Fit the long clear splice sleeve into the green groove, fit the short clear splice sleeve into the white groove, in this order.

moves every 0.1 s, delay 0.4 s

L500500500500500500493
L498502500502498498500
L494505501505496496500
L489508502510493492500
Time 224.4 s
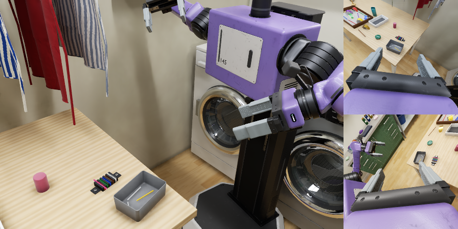C532 R493554467512552416405531506094e481553592 L536590390416549524530505595094e651604402

L484511503514490489500
L480515504518486485500
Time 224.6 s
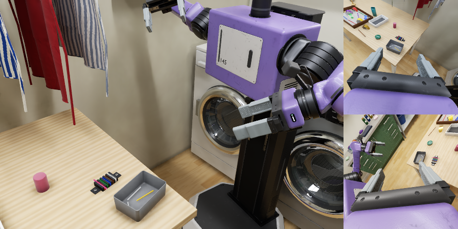C532 R493554467512552416405531506094e481553592 L536590390416549524530505595087e651604402

L476519505521483482500
L473521505523479479500
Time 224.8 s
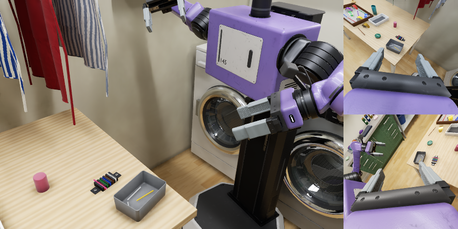C532 R493554467512552416405531506094e481553592 L535590390417550523528501596087e650604401

L471523506524477478500
L470523506524475478500
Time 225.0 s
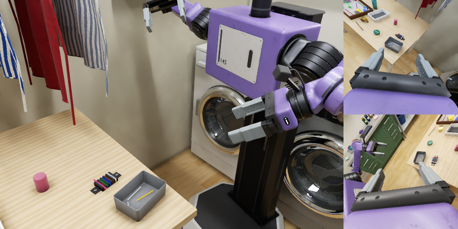C532 R493554467512552416405531506094e481553592 L532593390419554523520489597087e649600397

L470523506523473478500
L470523506522472479500
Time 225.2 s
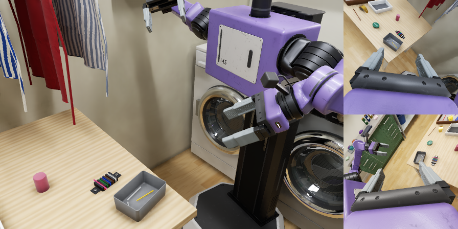C532 R493554467512552416405531506094e481553592 L528596391423560522508475597087e646595391

L470523505521471479500
L470523505519470480500
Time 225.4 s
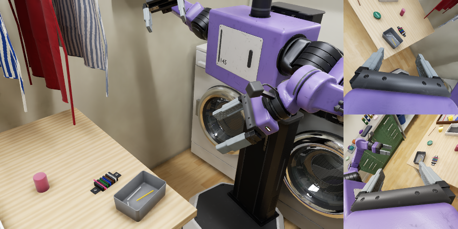C532 R493554467512552416405531506094e481553592 L523600392428566521492462592087e642589385

L470523505518469480500
L470523506517468480500
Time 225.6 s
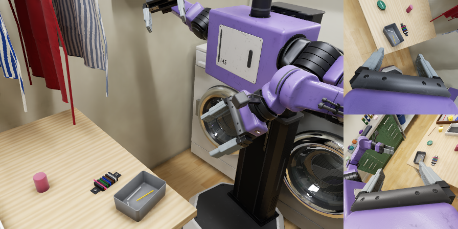C532 R493554467512552416405531506094e481553592 L519602392432570520479455587087e640585382

L470523506517468480500
L470522506516467481500
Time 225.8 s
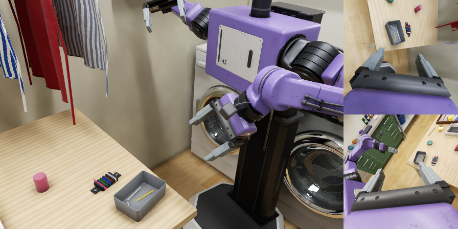C532 R493554467512552416405531506094e481553592 L515606393437576518461449577087e634578377

L470522506514466481500
L470522506513465482500
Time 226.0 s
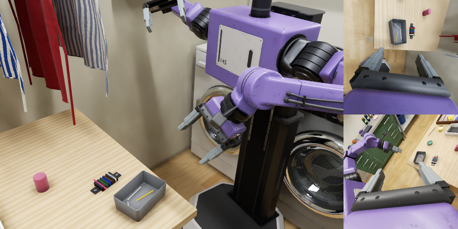C532 R493554467512552416405531506094e481553592 L510610394443580516443447563087e626570373

L470522506511464482500
L470521506510464482500
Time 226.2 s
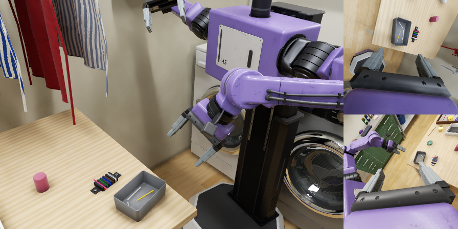C532 R493554467512552416405531506094e481553592 L505613395449585514428449547087e617562371

L470521506509463483500
L471521506508463483500
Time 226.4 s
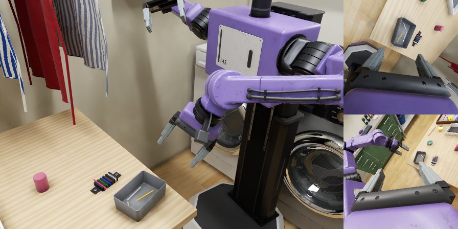C532 R493554467512553416405531506094e481553592 L499618396458590512413456524087e603554370

L471521506506463484500
L471521506504462484500
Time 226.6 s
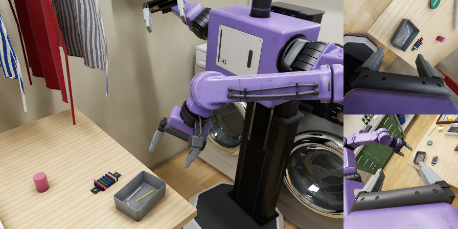C532 R493554467512552416405531506094e481553592 L496620396463592510408462509087e598552370

L471521506503462485500
L471521506501462485500
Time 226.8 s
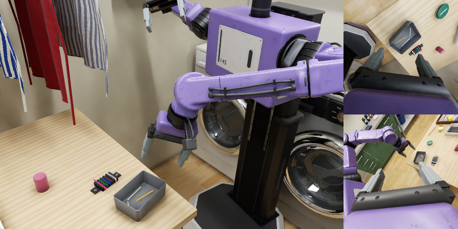C532 R493554467512552416405531506094e481553592 L491624397470595508405471488087e588549371

L471520506500463486500
L474522505499466488500
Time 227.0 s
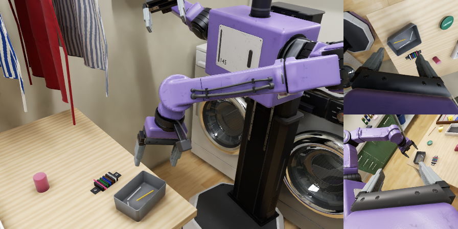C532 R493554467512552416405531506094e481553592 L487627398477597507407481468087e579549374

L478525505499470490500
L484526503499478493500
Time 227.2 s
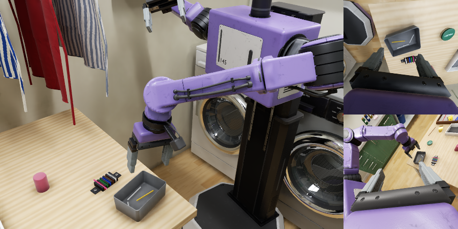C532 R493554467512552416405531506094e481553592 L482630398485599504414489449087e570549377

L491525502
L496519500
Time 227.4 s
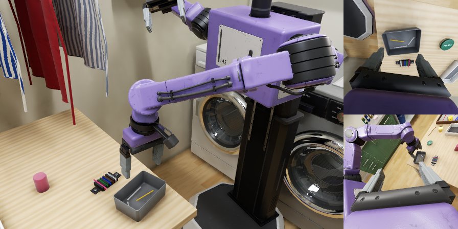C532 R493554467512552416405531506094e481553592 L477634399492600502426496433087e561550381

L499511500
hold
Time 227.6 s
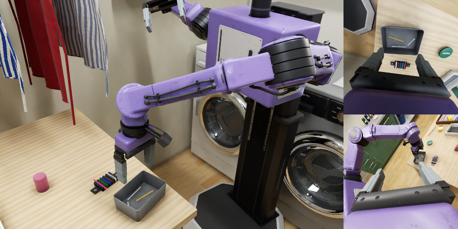C532 R493554467512552416405531506094e481553592 L474638400498600501438499422087e554552385

hold
hold
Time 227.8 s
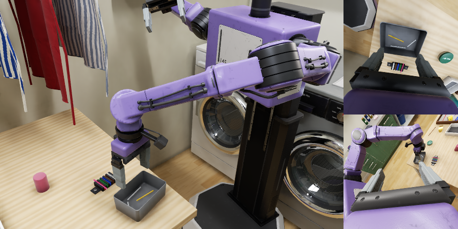C532 R493554467512552416405531506094e481553592 L472642400500600501443501418087e550555387

L501509500
L501519501
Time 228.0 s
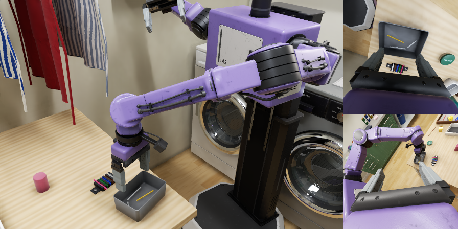C532 R493554467512552416405531506094e481553592 L472644400500600500444500417087e549556388

L501532501
L500539501
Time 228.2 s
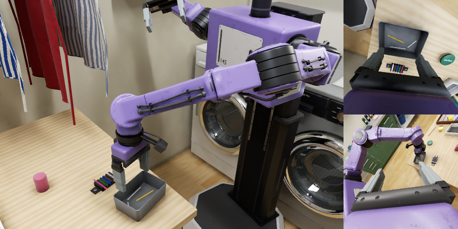C532 R493554467512552416405531506094e481553592 L472644400500600500444500417087e549556387

L499538500
L498532500
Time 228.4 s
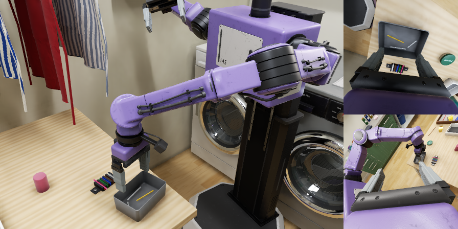C532 R493554467512552416405531506094e481553592 L472645400500600500444500417087e549557387

L498523499
L499516500
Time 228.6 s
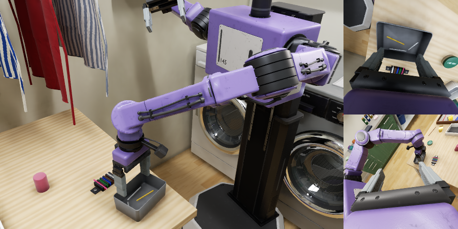C532 R493554467512552416405531506094e481553592 L472651400500600500444500417087e547561388

hold
hold
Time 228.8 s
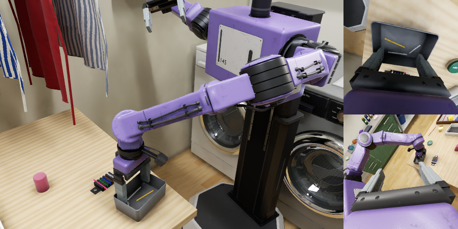C532 R493554467512552416405531506094e481553592 L472657400500600500444500417087e546564388

hold
hold
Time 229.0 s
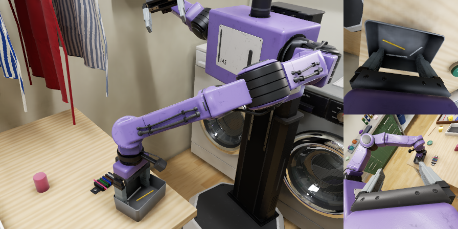C532 R493554467512552416405531506094e481553592 L472659400500600500444500417087e546565388

L500500500500500500497
hold
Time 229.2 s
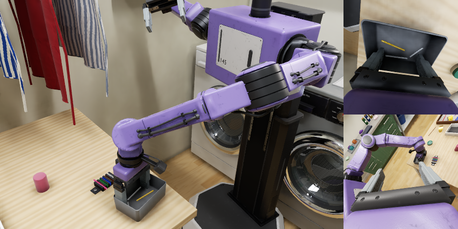C532 R493554467512552416405531506094e481553592 L472661400500600500444500417087e545567389

L500500500500500500497
hold
L501500500500500500497
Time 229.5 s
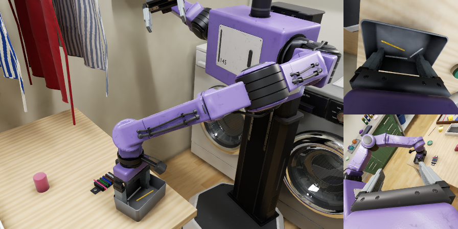C532 R493554467512552416405531506094e481553592 L472661400500600500444500417087e545567389

hold
L500500500500500500497
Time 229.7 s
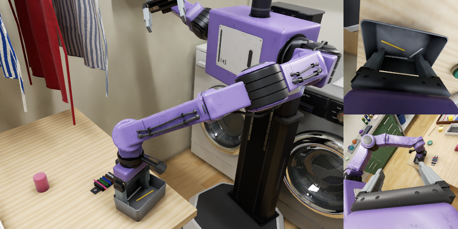C532 R493554467512552416405531506094e481553592 L472661400500600500444500417081e545567389

L500500500
L500500500500500500497
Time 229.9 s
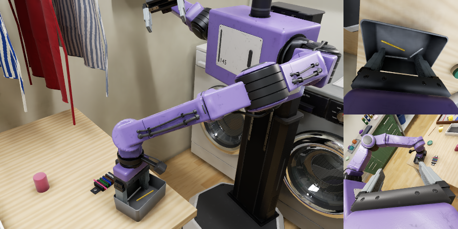C532 R493554467512552416405531506094e481553592 L472661400500600500444500417081e545567389

hold
L500500500500500500497
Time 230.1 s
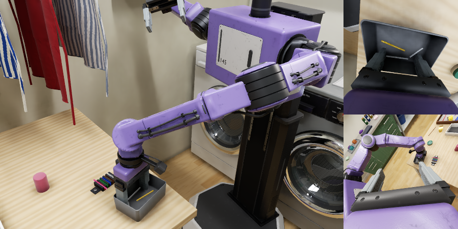C532 R493554467512552416405531506094e481553592 L472661400500600500444500417078e545567389

hold
L500500500500500500497
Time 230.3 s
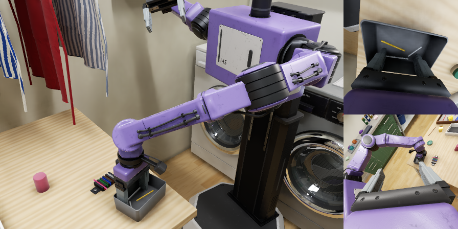C532 R493554467512552416405531506094e481553592 L472661400500600500444500417072e545567389

hold
L500500500500500500497
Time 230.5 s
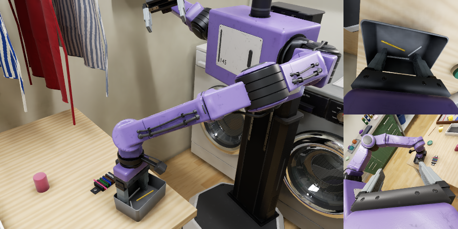C532 R493554467512552416405531506094e481553592 L472661400500600500444500417069e545567389

hold
L500499500500500500497
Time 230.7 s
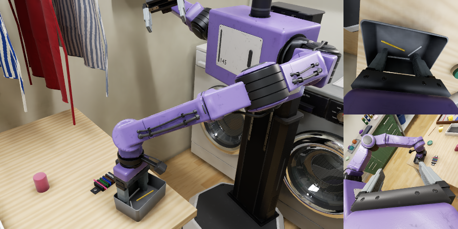C532 R493554467512552416405531506094e481553592 L472661400500600500444500417069e545567389

hold
L500500500500500500497
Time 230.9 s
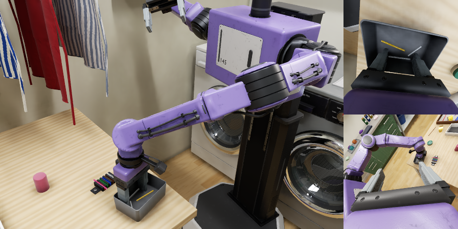C532 R493554467512552416405531506094e481553592 L472661400500600500444500417066e545567389

hold
hold
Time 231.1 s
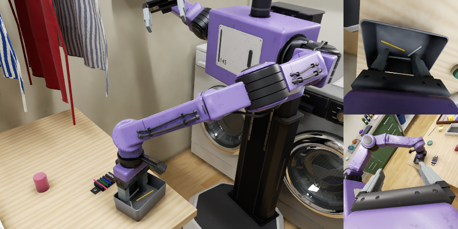C532 R493554467512552416405531506094e481553592 L472661400500600500444500417063e545567389

hold
L501491499
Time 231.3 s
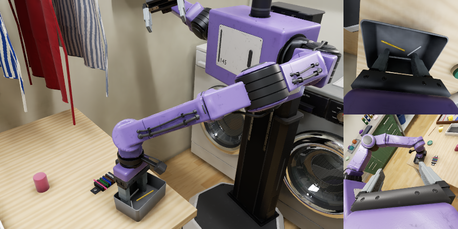C532 R493554467512552416405531506094e481553592 L472661400500600500444500417060e545567389

L501481499
L501466499499502500500
L500457500499505500500
L495458502497514502500
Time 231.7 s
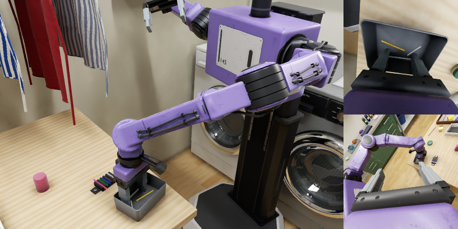C532 R493554467512552416405531506094e481553592 L472661400500600500444500417059e545567389

L489468505494524503500
L483481508492533504500
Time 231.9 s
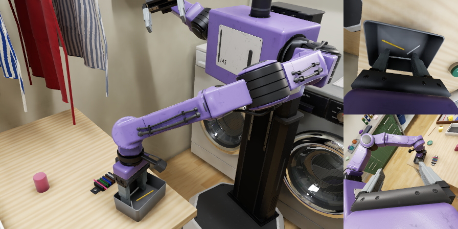C532 R493554467512552416405531506094e481553592 L472658400500600500443500417059e546566388

L479490510490538504500
L477496510490540503500
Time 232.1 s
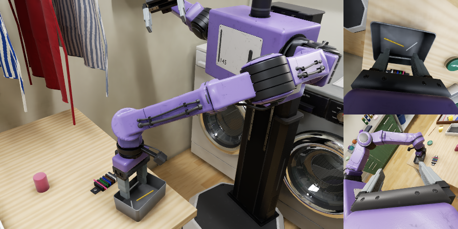C532 R493554467512552416405531506094e481553592 L472651400500600500441499419059e547562388

L477498510489540503500
L478499510488539502500
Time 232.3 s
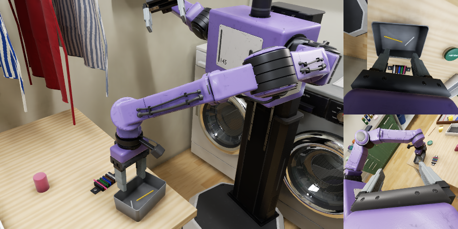C532 R493554467512552416405531506094e481553592 L470646401497600497431496428059e548558388

L478499511487539501500
L478498511486539500500
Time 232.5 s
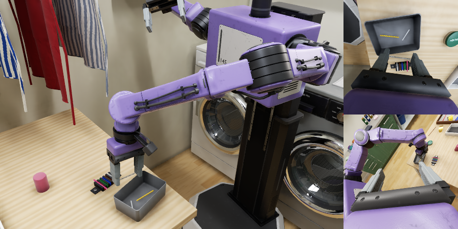C532 R493554467512552416405531506094e481553592 L467645402494600492418491444059e546557390

L477498511486539499500
L477498511485539498500
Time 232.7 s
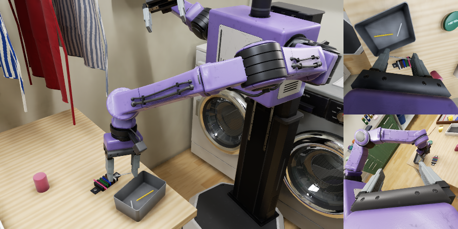C532 R493554467512552416405531506094e481553592 L463644404491599488408487464059e544557392

L477499510485538498500
L478501510484537497500
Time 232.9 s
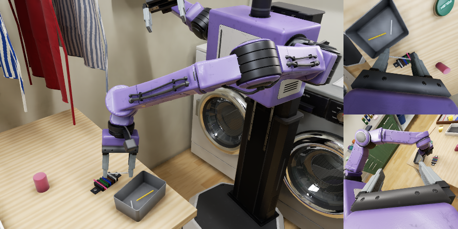C532 R493554467512552416405531506094e481553592 L460644405488598483402485485059e542557395

L479503510484536497500
L481510509486532496500
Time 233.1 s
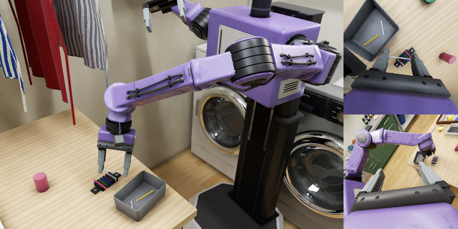C532 R493554467512552416405531506094e481553592 L455644407483596478402486513059e538557400

L485516507488526497500
L490524505492517498500
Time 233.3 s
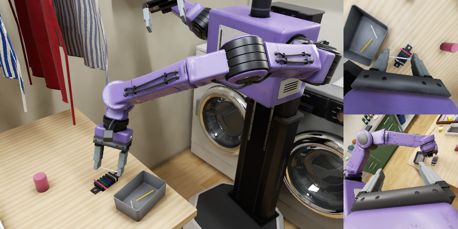C532 R493554467512552416405531506094e481553592 L453644409481595475405489528059e537557401

L494528503495510499500
L498528501
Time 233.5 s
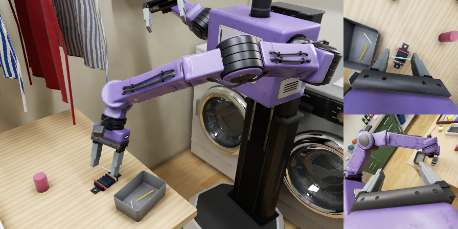C532 R493554467512552416405531506094e481553592 L448645410477592470414495551059e534558406

L499524500
L500516500
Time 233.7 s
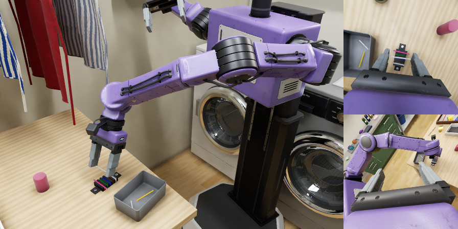C532 R493554467512552416405531506094e481553592 L447647411475592468420499560059e533559407

hold
hold
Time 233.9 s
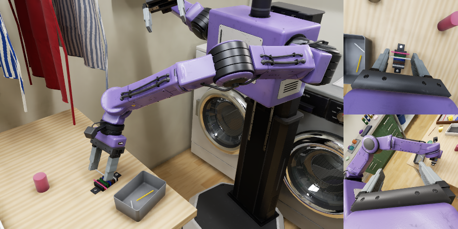C532 R493554467512552416405531506094e481553592 L446652412474591467423501564059e532562409

hold
L500500500
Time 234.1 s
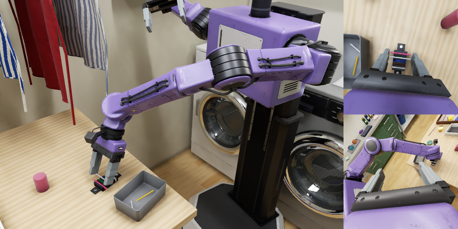C532 R493554467512552416405531506094e481553592 L446655411474591467423502564059e531565409

hold
hold
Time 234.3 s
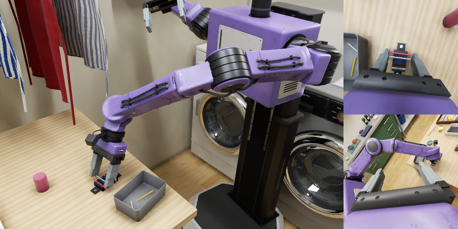C532 R493554467512552416405531506094e481553592 L446657412474591467423502564059e531566410

L500502500
L500504499
L500505499
L500505499
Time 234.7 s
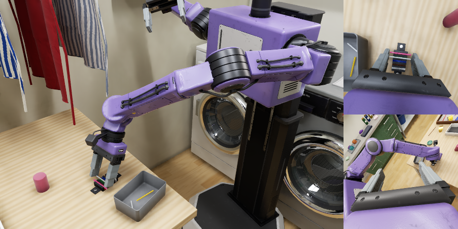C532 R493554467512552416405531506094e481553592 L446657412474591467423501564059e531566410

hold
L500502500
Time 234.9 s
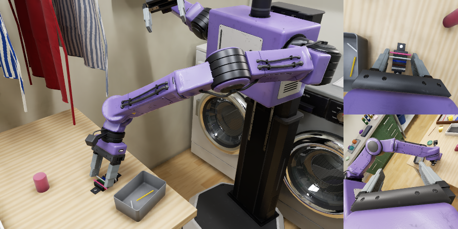C532 R493554467512552416405531506094e481553592 L446657412474591467423501564059e531567410

hold
hold
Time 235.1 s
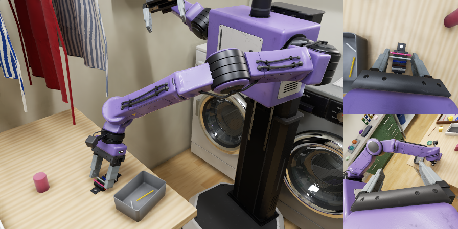C532 R493554467512552416405531506094e481553592 L446658411474591467423501564059e531567410

L500500500500500500510
hold
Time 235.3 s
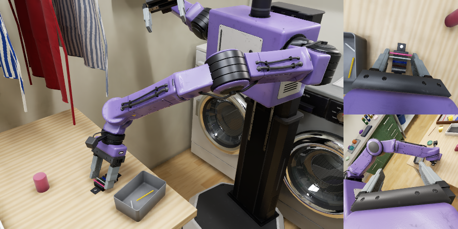C532 R493554467512552416405531506094e481553592 L446659411474591467423501564059e531568410

hold
hold
hold
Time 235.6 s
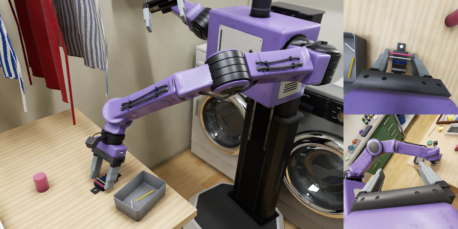C532 R493554467512552416405531506094e481553592 L446659411474591467423501564059e530568410

hold
L500499500
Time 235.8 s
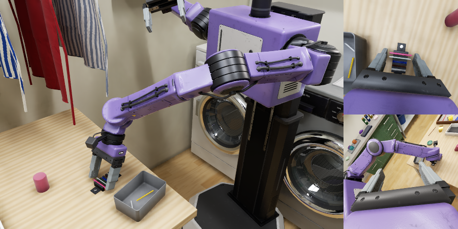C532 R493554467512552416405531506094e481553592 L446659411474591467423501564069e530568410

L502493502
L504486505
L505481507
L506481507
L504486505
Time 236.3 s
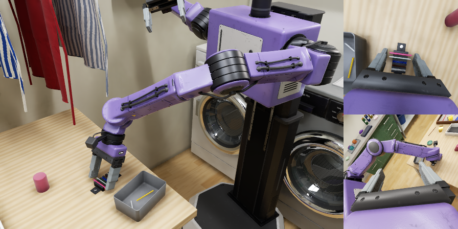C532 R493554467512552416405531506094e481553592 L446659411474591467423501564069e530568410

hold
hold
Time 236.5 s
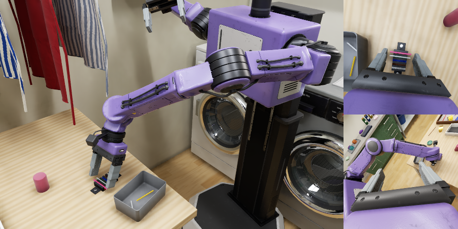C532 R493554467512552416405531506094e481553592 L446656412474591467423501564069e531566410

hold
hold
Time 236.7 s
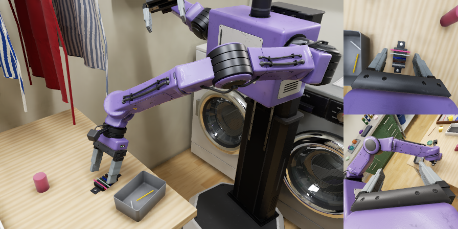C532 R493554467512552416405531506094e481553592 L447653413474591467423501564069e531564409

L503492503500500500460
L506484505500502499460e503484500
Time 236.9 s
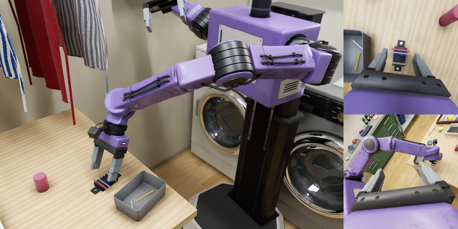C532 R493554467512552416405531506094e481553592 L447652414474591467423501564069e532562409

L509480503500509496460
L512482498500518493481
L514488492501527490500
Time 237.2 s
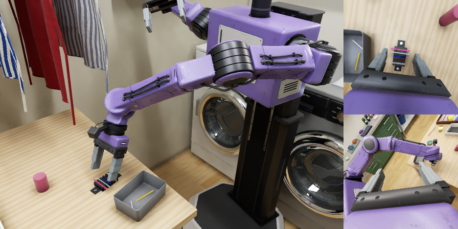C532 R493554467512552416405531506094e481553592 L447652414474591467423501564069e532562409

L515494487502534488500
L515498484502538487500
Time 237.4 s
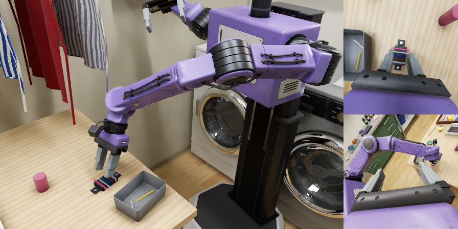C532 R493554467512552416405531506094e481553592 L448650415474591467424502565016e533558409

L515500483502540487500
L515501483502540489500
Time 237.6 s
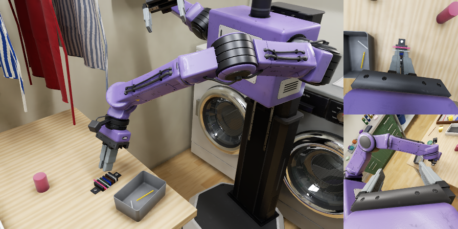C532 R493554467512552416405531506094e481553592 L450647415474592470431505572010e535556406

L515501482503541490500
L515501482504541491500
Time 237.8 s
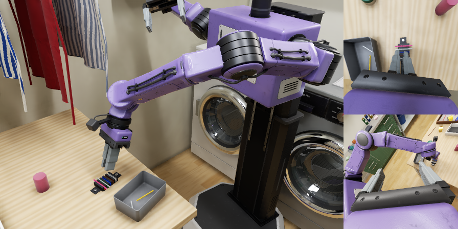C532 R493554467512552416405531506094e481553592 L453646413475594475446508584010e537555402

L515501482504542492500
L515501482504542494500
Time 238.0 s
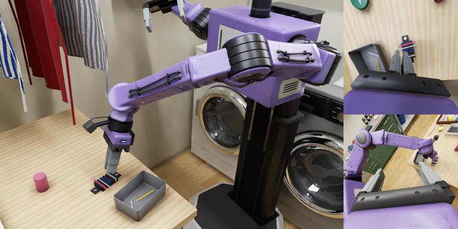C532 R493554467512552416405531506094e481553592 L455646410477596481466510593010e540556398

L515502482504542496500
L514501482505542497500
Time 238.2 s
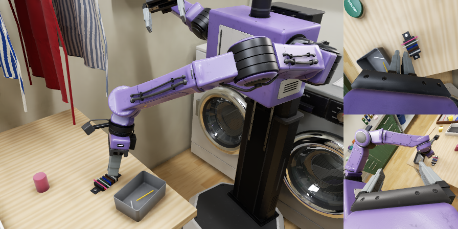C532 R493554467512552416405531506094e481553592 L457646408479597486482510598010e541556396

L515501482505543498500
L515501482506543499500
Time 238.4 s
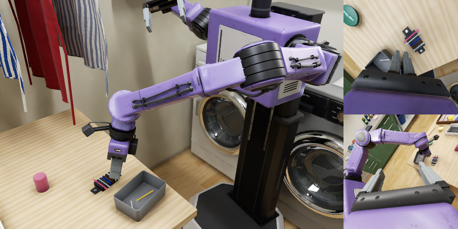C532 R493554467512552416405531506094e481553592 L459646405481598493504508600010e544557392

L515500482506543501500
L515500482507542502500
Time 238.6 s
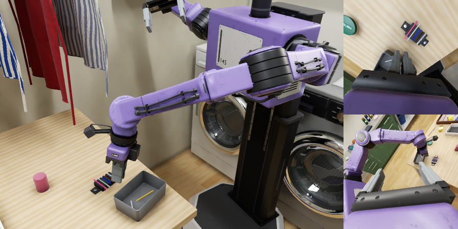C532 R493554467512552416405531506094e481553592 L461646402483598499527506596010e547559389

L514500483507540503500
L513500484507536503500
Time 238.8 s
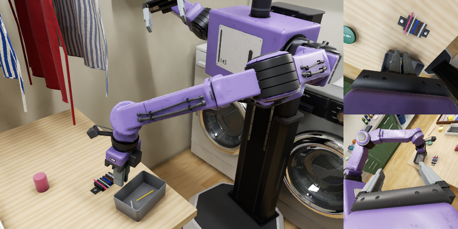C532 R493554467512552416405531506094e481553592 L464647400485599505548503588010e549561386

L511500487506531504500
L508500490505524503500
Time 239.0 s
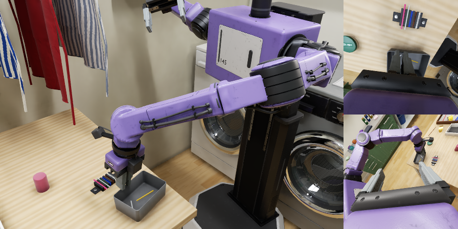C532 R493554467512552416405531506094e481553592 L466647397487598512567500574010e552563384

L506500492503518503500
hold
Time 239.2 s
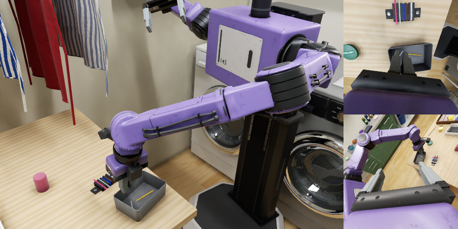C532 R493554467512552416405531506094e481553592 L468647394489598518582499558010e554564382

L502499498501505501500
hold
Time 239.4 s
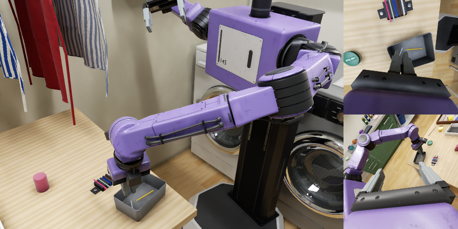C532 R493554467512552416405531506094e481553592 L471647391491596525592499539010e555567380

hold
L500500500
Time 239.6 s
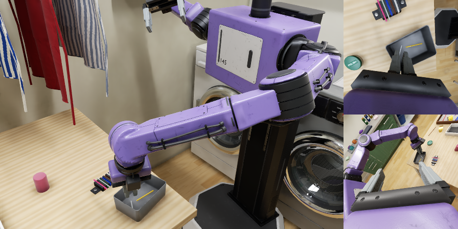C532 R493554467512552416405531506094e481553592 L471647390492596527595499531010e555567380

hold
L500501500
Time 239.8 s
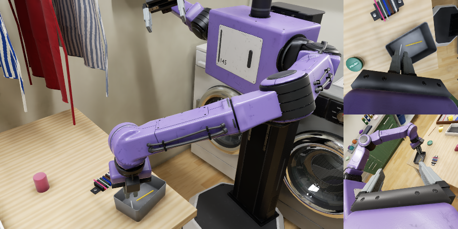C532 R493554467512552416405531506094e481553592 L472647390492596528596500527010e556567380

L499507503
L498514507
L497524510
L497530511
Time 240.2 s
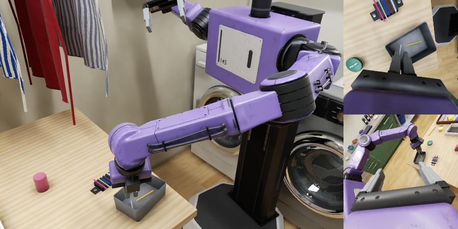C532 R493554467512552416405531506094e481553592 L472647390492596528596500527010e556567380

L498530508
L499525505
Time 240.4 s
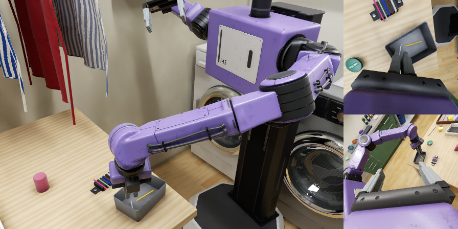C532 R493554467512552416405531506094e481553592 L472647390492596528596500527010e556568380

L500518502
L500513501
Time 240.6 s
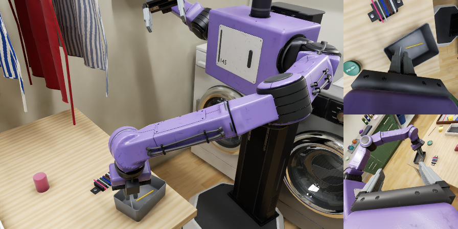C532 R493554467512552416405531506094e481553592 L471651392492596528596500527010e555569380

hold
L500504500
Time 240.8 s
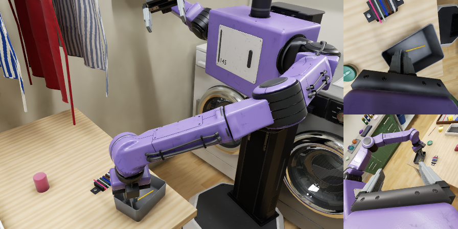C532 R493554467512552416405531506094e481553592 L471656393492596528596500527010e553572381

hold
hold
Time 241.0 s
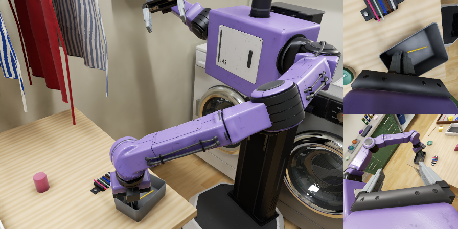C532 R493554467512552416405531506094e481553592 L471659394492596528596500527010e553574382

hold
L500500500500500500497
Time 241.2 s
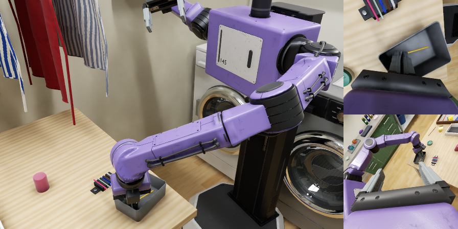C532 R493554467512552416405531506094e481553592 L471660394492596528596500527010e552575382

hold
L500500500500500500497
hold
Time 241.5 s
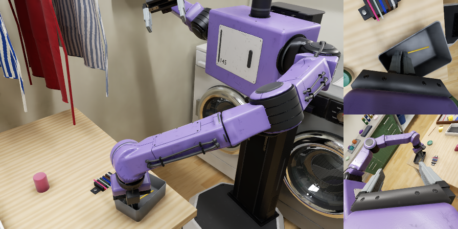C532 R493554467512552416405531506094e481553592 L471660394492596528596500527010e552575382

hold
hold
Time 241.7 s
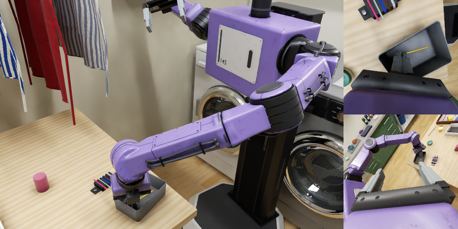C532 R493554467512552416405531506094e481553592 L471660394492596528596500527004e552575382

L501491498
L501481495500500500508
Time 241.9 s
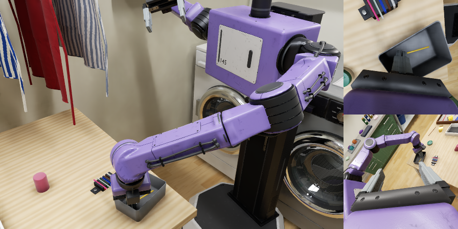C532 R493554467512552416405531506094e481553592 L471660394492596528596500527003e552575382

L501466493500499500500
L498458495499496499500
L487463514498486498500
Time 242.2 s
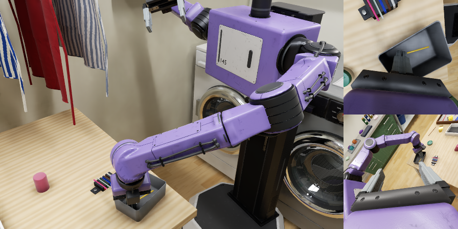C532 R493554467512552416405531506094e481553592 L471660394492596528596500527003e552575382

L473475536497476497500e481480517
L462488556496467497500
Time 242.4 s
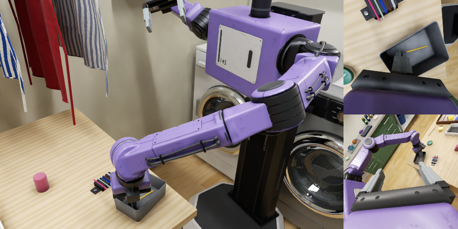C532 R493554467512552416405531506094e481553592 L471657393492596528596500527003e553574382

L456496564495463497500
L457501564496464499500
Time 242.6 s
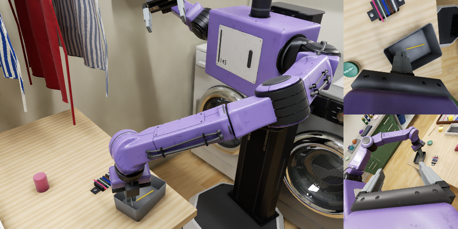C532 R493554467512552416405531506094e481553592 L471651392491596527596500529003e554571381

L462506558497467500500
L472515542498476501500
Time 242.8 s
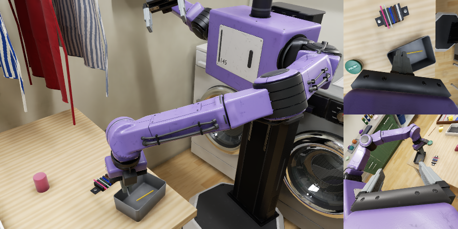C532 R493554467512553416405531506094e481553592 L465647400489597524589498546003e550566385

L483523526499485501500
L492527512
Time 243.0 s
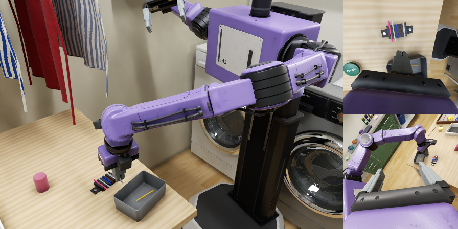C532 R493554467512552416405531506094e481553592 L459646407488597520581498559003e547565387

L497525504500497500500
L499517501
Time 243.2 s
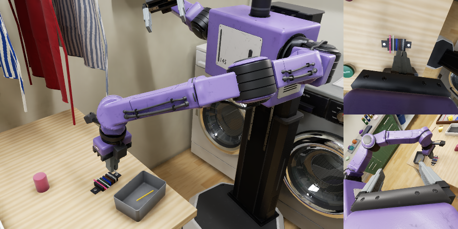C532 R493554467512552416405531506094e481553592 L452648418484598515567499575003e539566396

hold
hold
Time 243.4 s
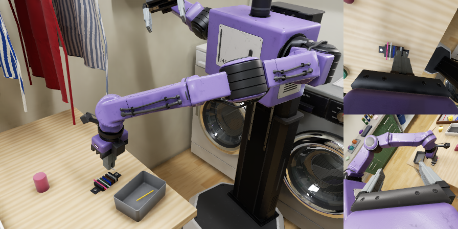C532 R493554467512552416405531506094e481553592 L450651420483598514563500578003e537567398

hold
hold
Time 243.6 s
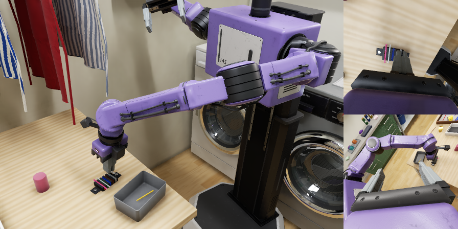C532 R493554467512552416405531506094e481553592 L450655421483598513562500578003e536570399

L500502500
L500504500
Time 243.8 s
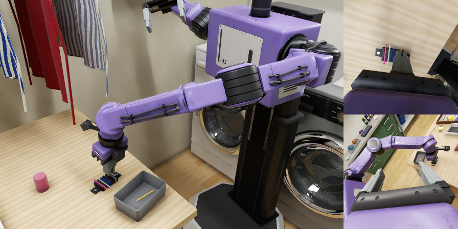C532 R493554467512552416405531506094e481553592 L450656421483598513562500579003e536571400

L500506500
L500505500
L501504500
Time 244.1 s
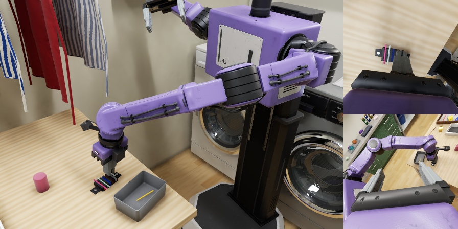C532 R493554467512552416405531506094e481553592 L450656421483598513562500579003e536571400

hold
hold
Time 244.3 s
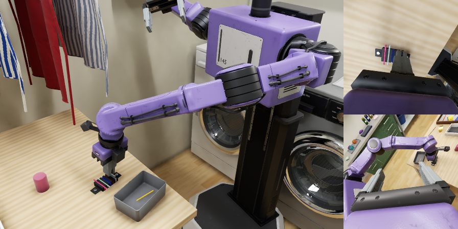C532 R493554467512552416405531506094e481553592 L450657421483598514562500579003e536572400

L500500500
hold
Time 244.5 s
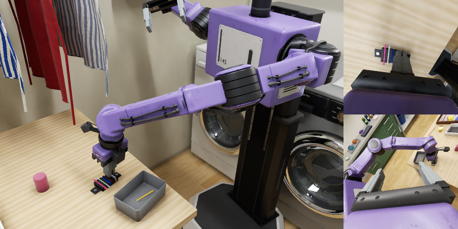C532 R493554467512552416405531506094e481553592 L450658421483598513562500579003e536572400

hold
L500500500500500500535
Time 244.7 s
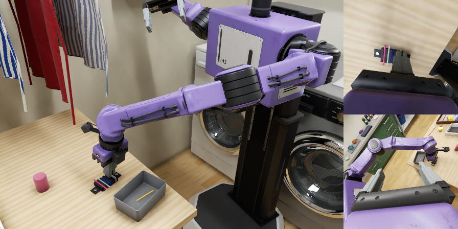C532 R493554467512552416405531506094e481553592 L450658421483598513562500579003e536572400

hold
hold
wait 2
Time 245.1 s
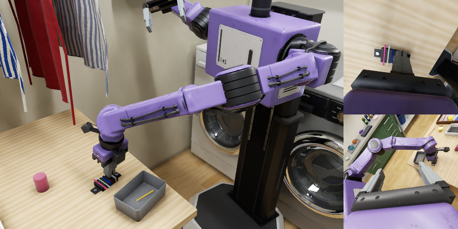C532 R493554467512552416405531506094e481553592 L450658421483598513562500579009e536573400

hold
L500499500
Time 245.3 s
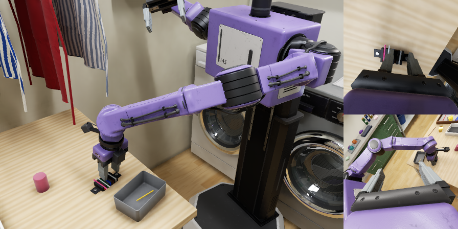C532 R493554467512552416405531506094e481553592 L450658421483598513562500579038e536573400

L501493499
L502484498
L505471496
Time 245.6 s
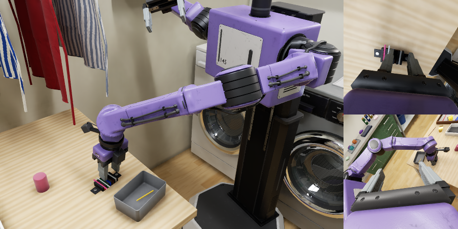C532 R493554467512552416405531506094e481553592 L450658421483598513562500579038e536572400

L510461495
L519453496
L527451498500500500500
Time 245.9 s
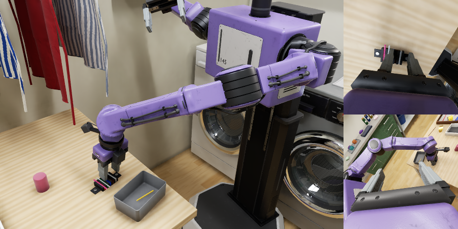C532 R493554467512552416405531506094e481553592 L450658421483598513562500579038e536572400

L534456501
L536462503
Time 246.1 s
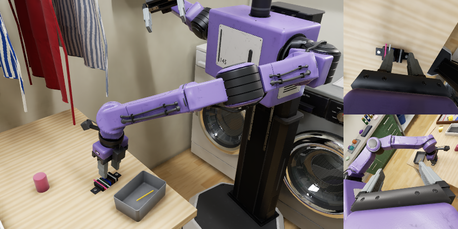C532 R493554467512552416405531506094e481553592 L451654421483598513562500579038e537570399

L531472503
L524480503
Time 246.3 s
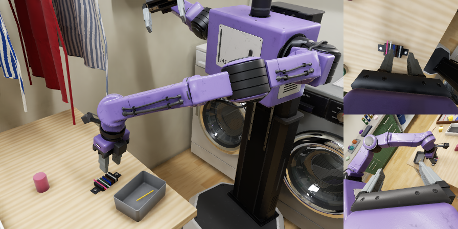C532 R493554467512552416405531506094e481553592 L452647420483598513562500579038e539565396

hold
L507495501
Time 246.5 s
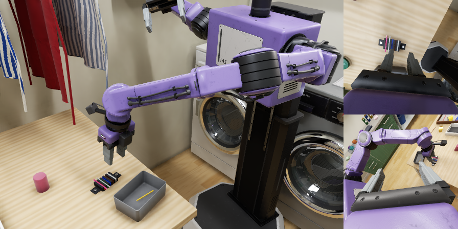C532 R493554467512552416405531506094e481553592 L459638420482598513562500579038e546556390

hold
hold
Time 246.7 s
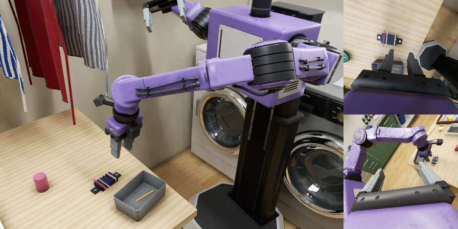C532 R493554467512552416405531506094e481553592 L463635420482598513562501579038e548554389

hold
hold
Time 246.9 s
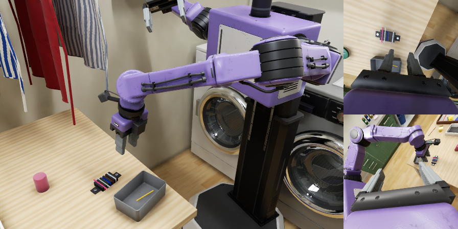C532 R493554467512552416405531506094e481553592 L466632421483598513562500579038e551552387

hold
hold
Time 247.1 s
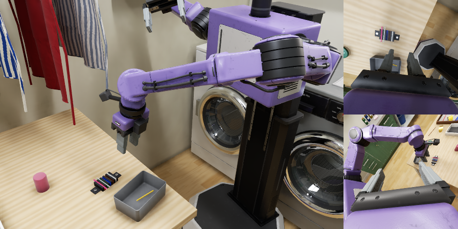C532 R493554467512552416405531506094e481553592 L466632421483598513562500579038e551552387

hold
hold
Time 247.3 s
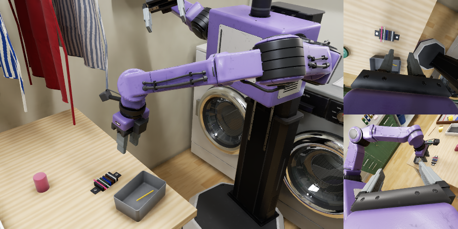C532 R493554467512552416405531506094e481553592 L466632421483598513562500579038e551552387

hold
hold
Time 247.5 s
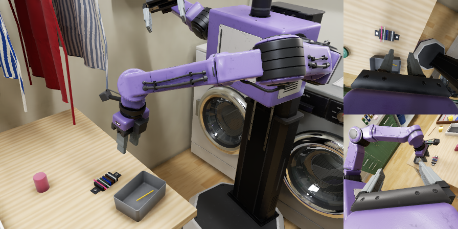C532 R493554467512552416405531506094e481553592 L466632421483598513562500579038e551552387

hold
hold
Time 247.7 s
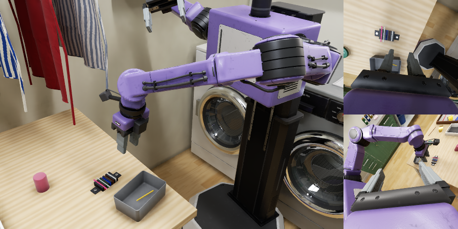C532 R493554467512552416405531506094e481553592 L466632421483598513562500579038e551552387

done
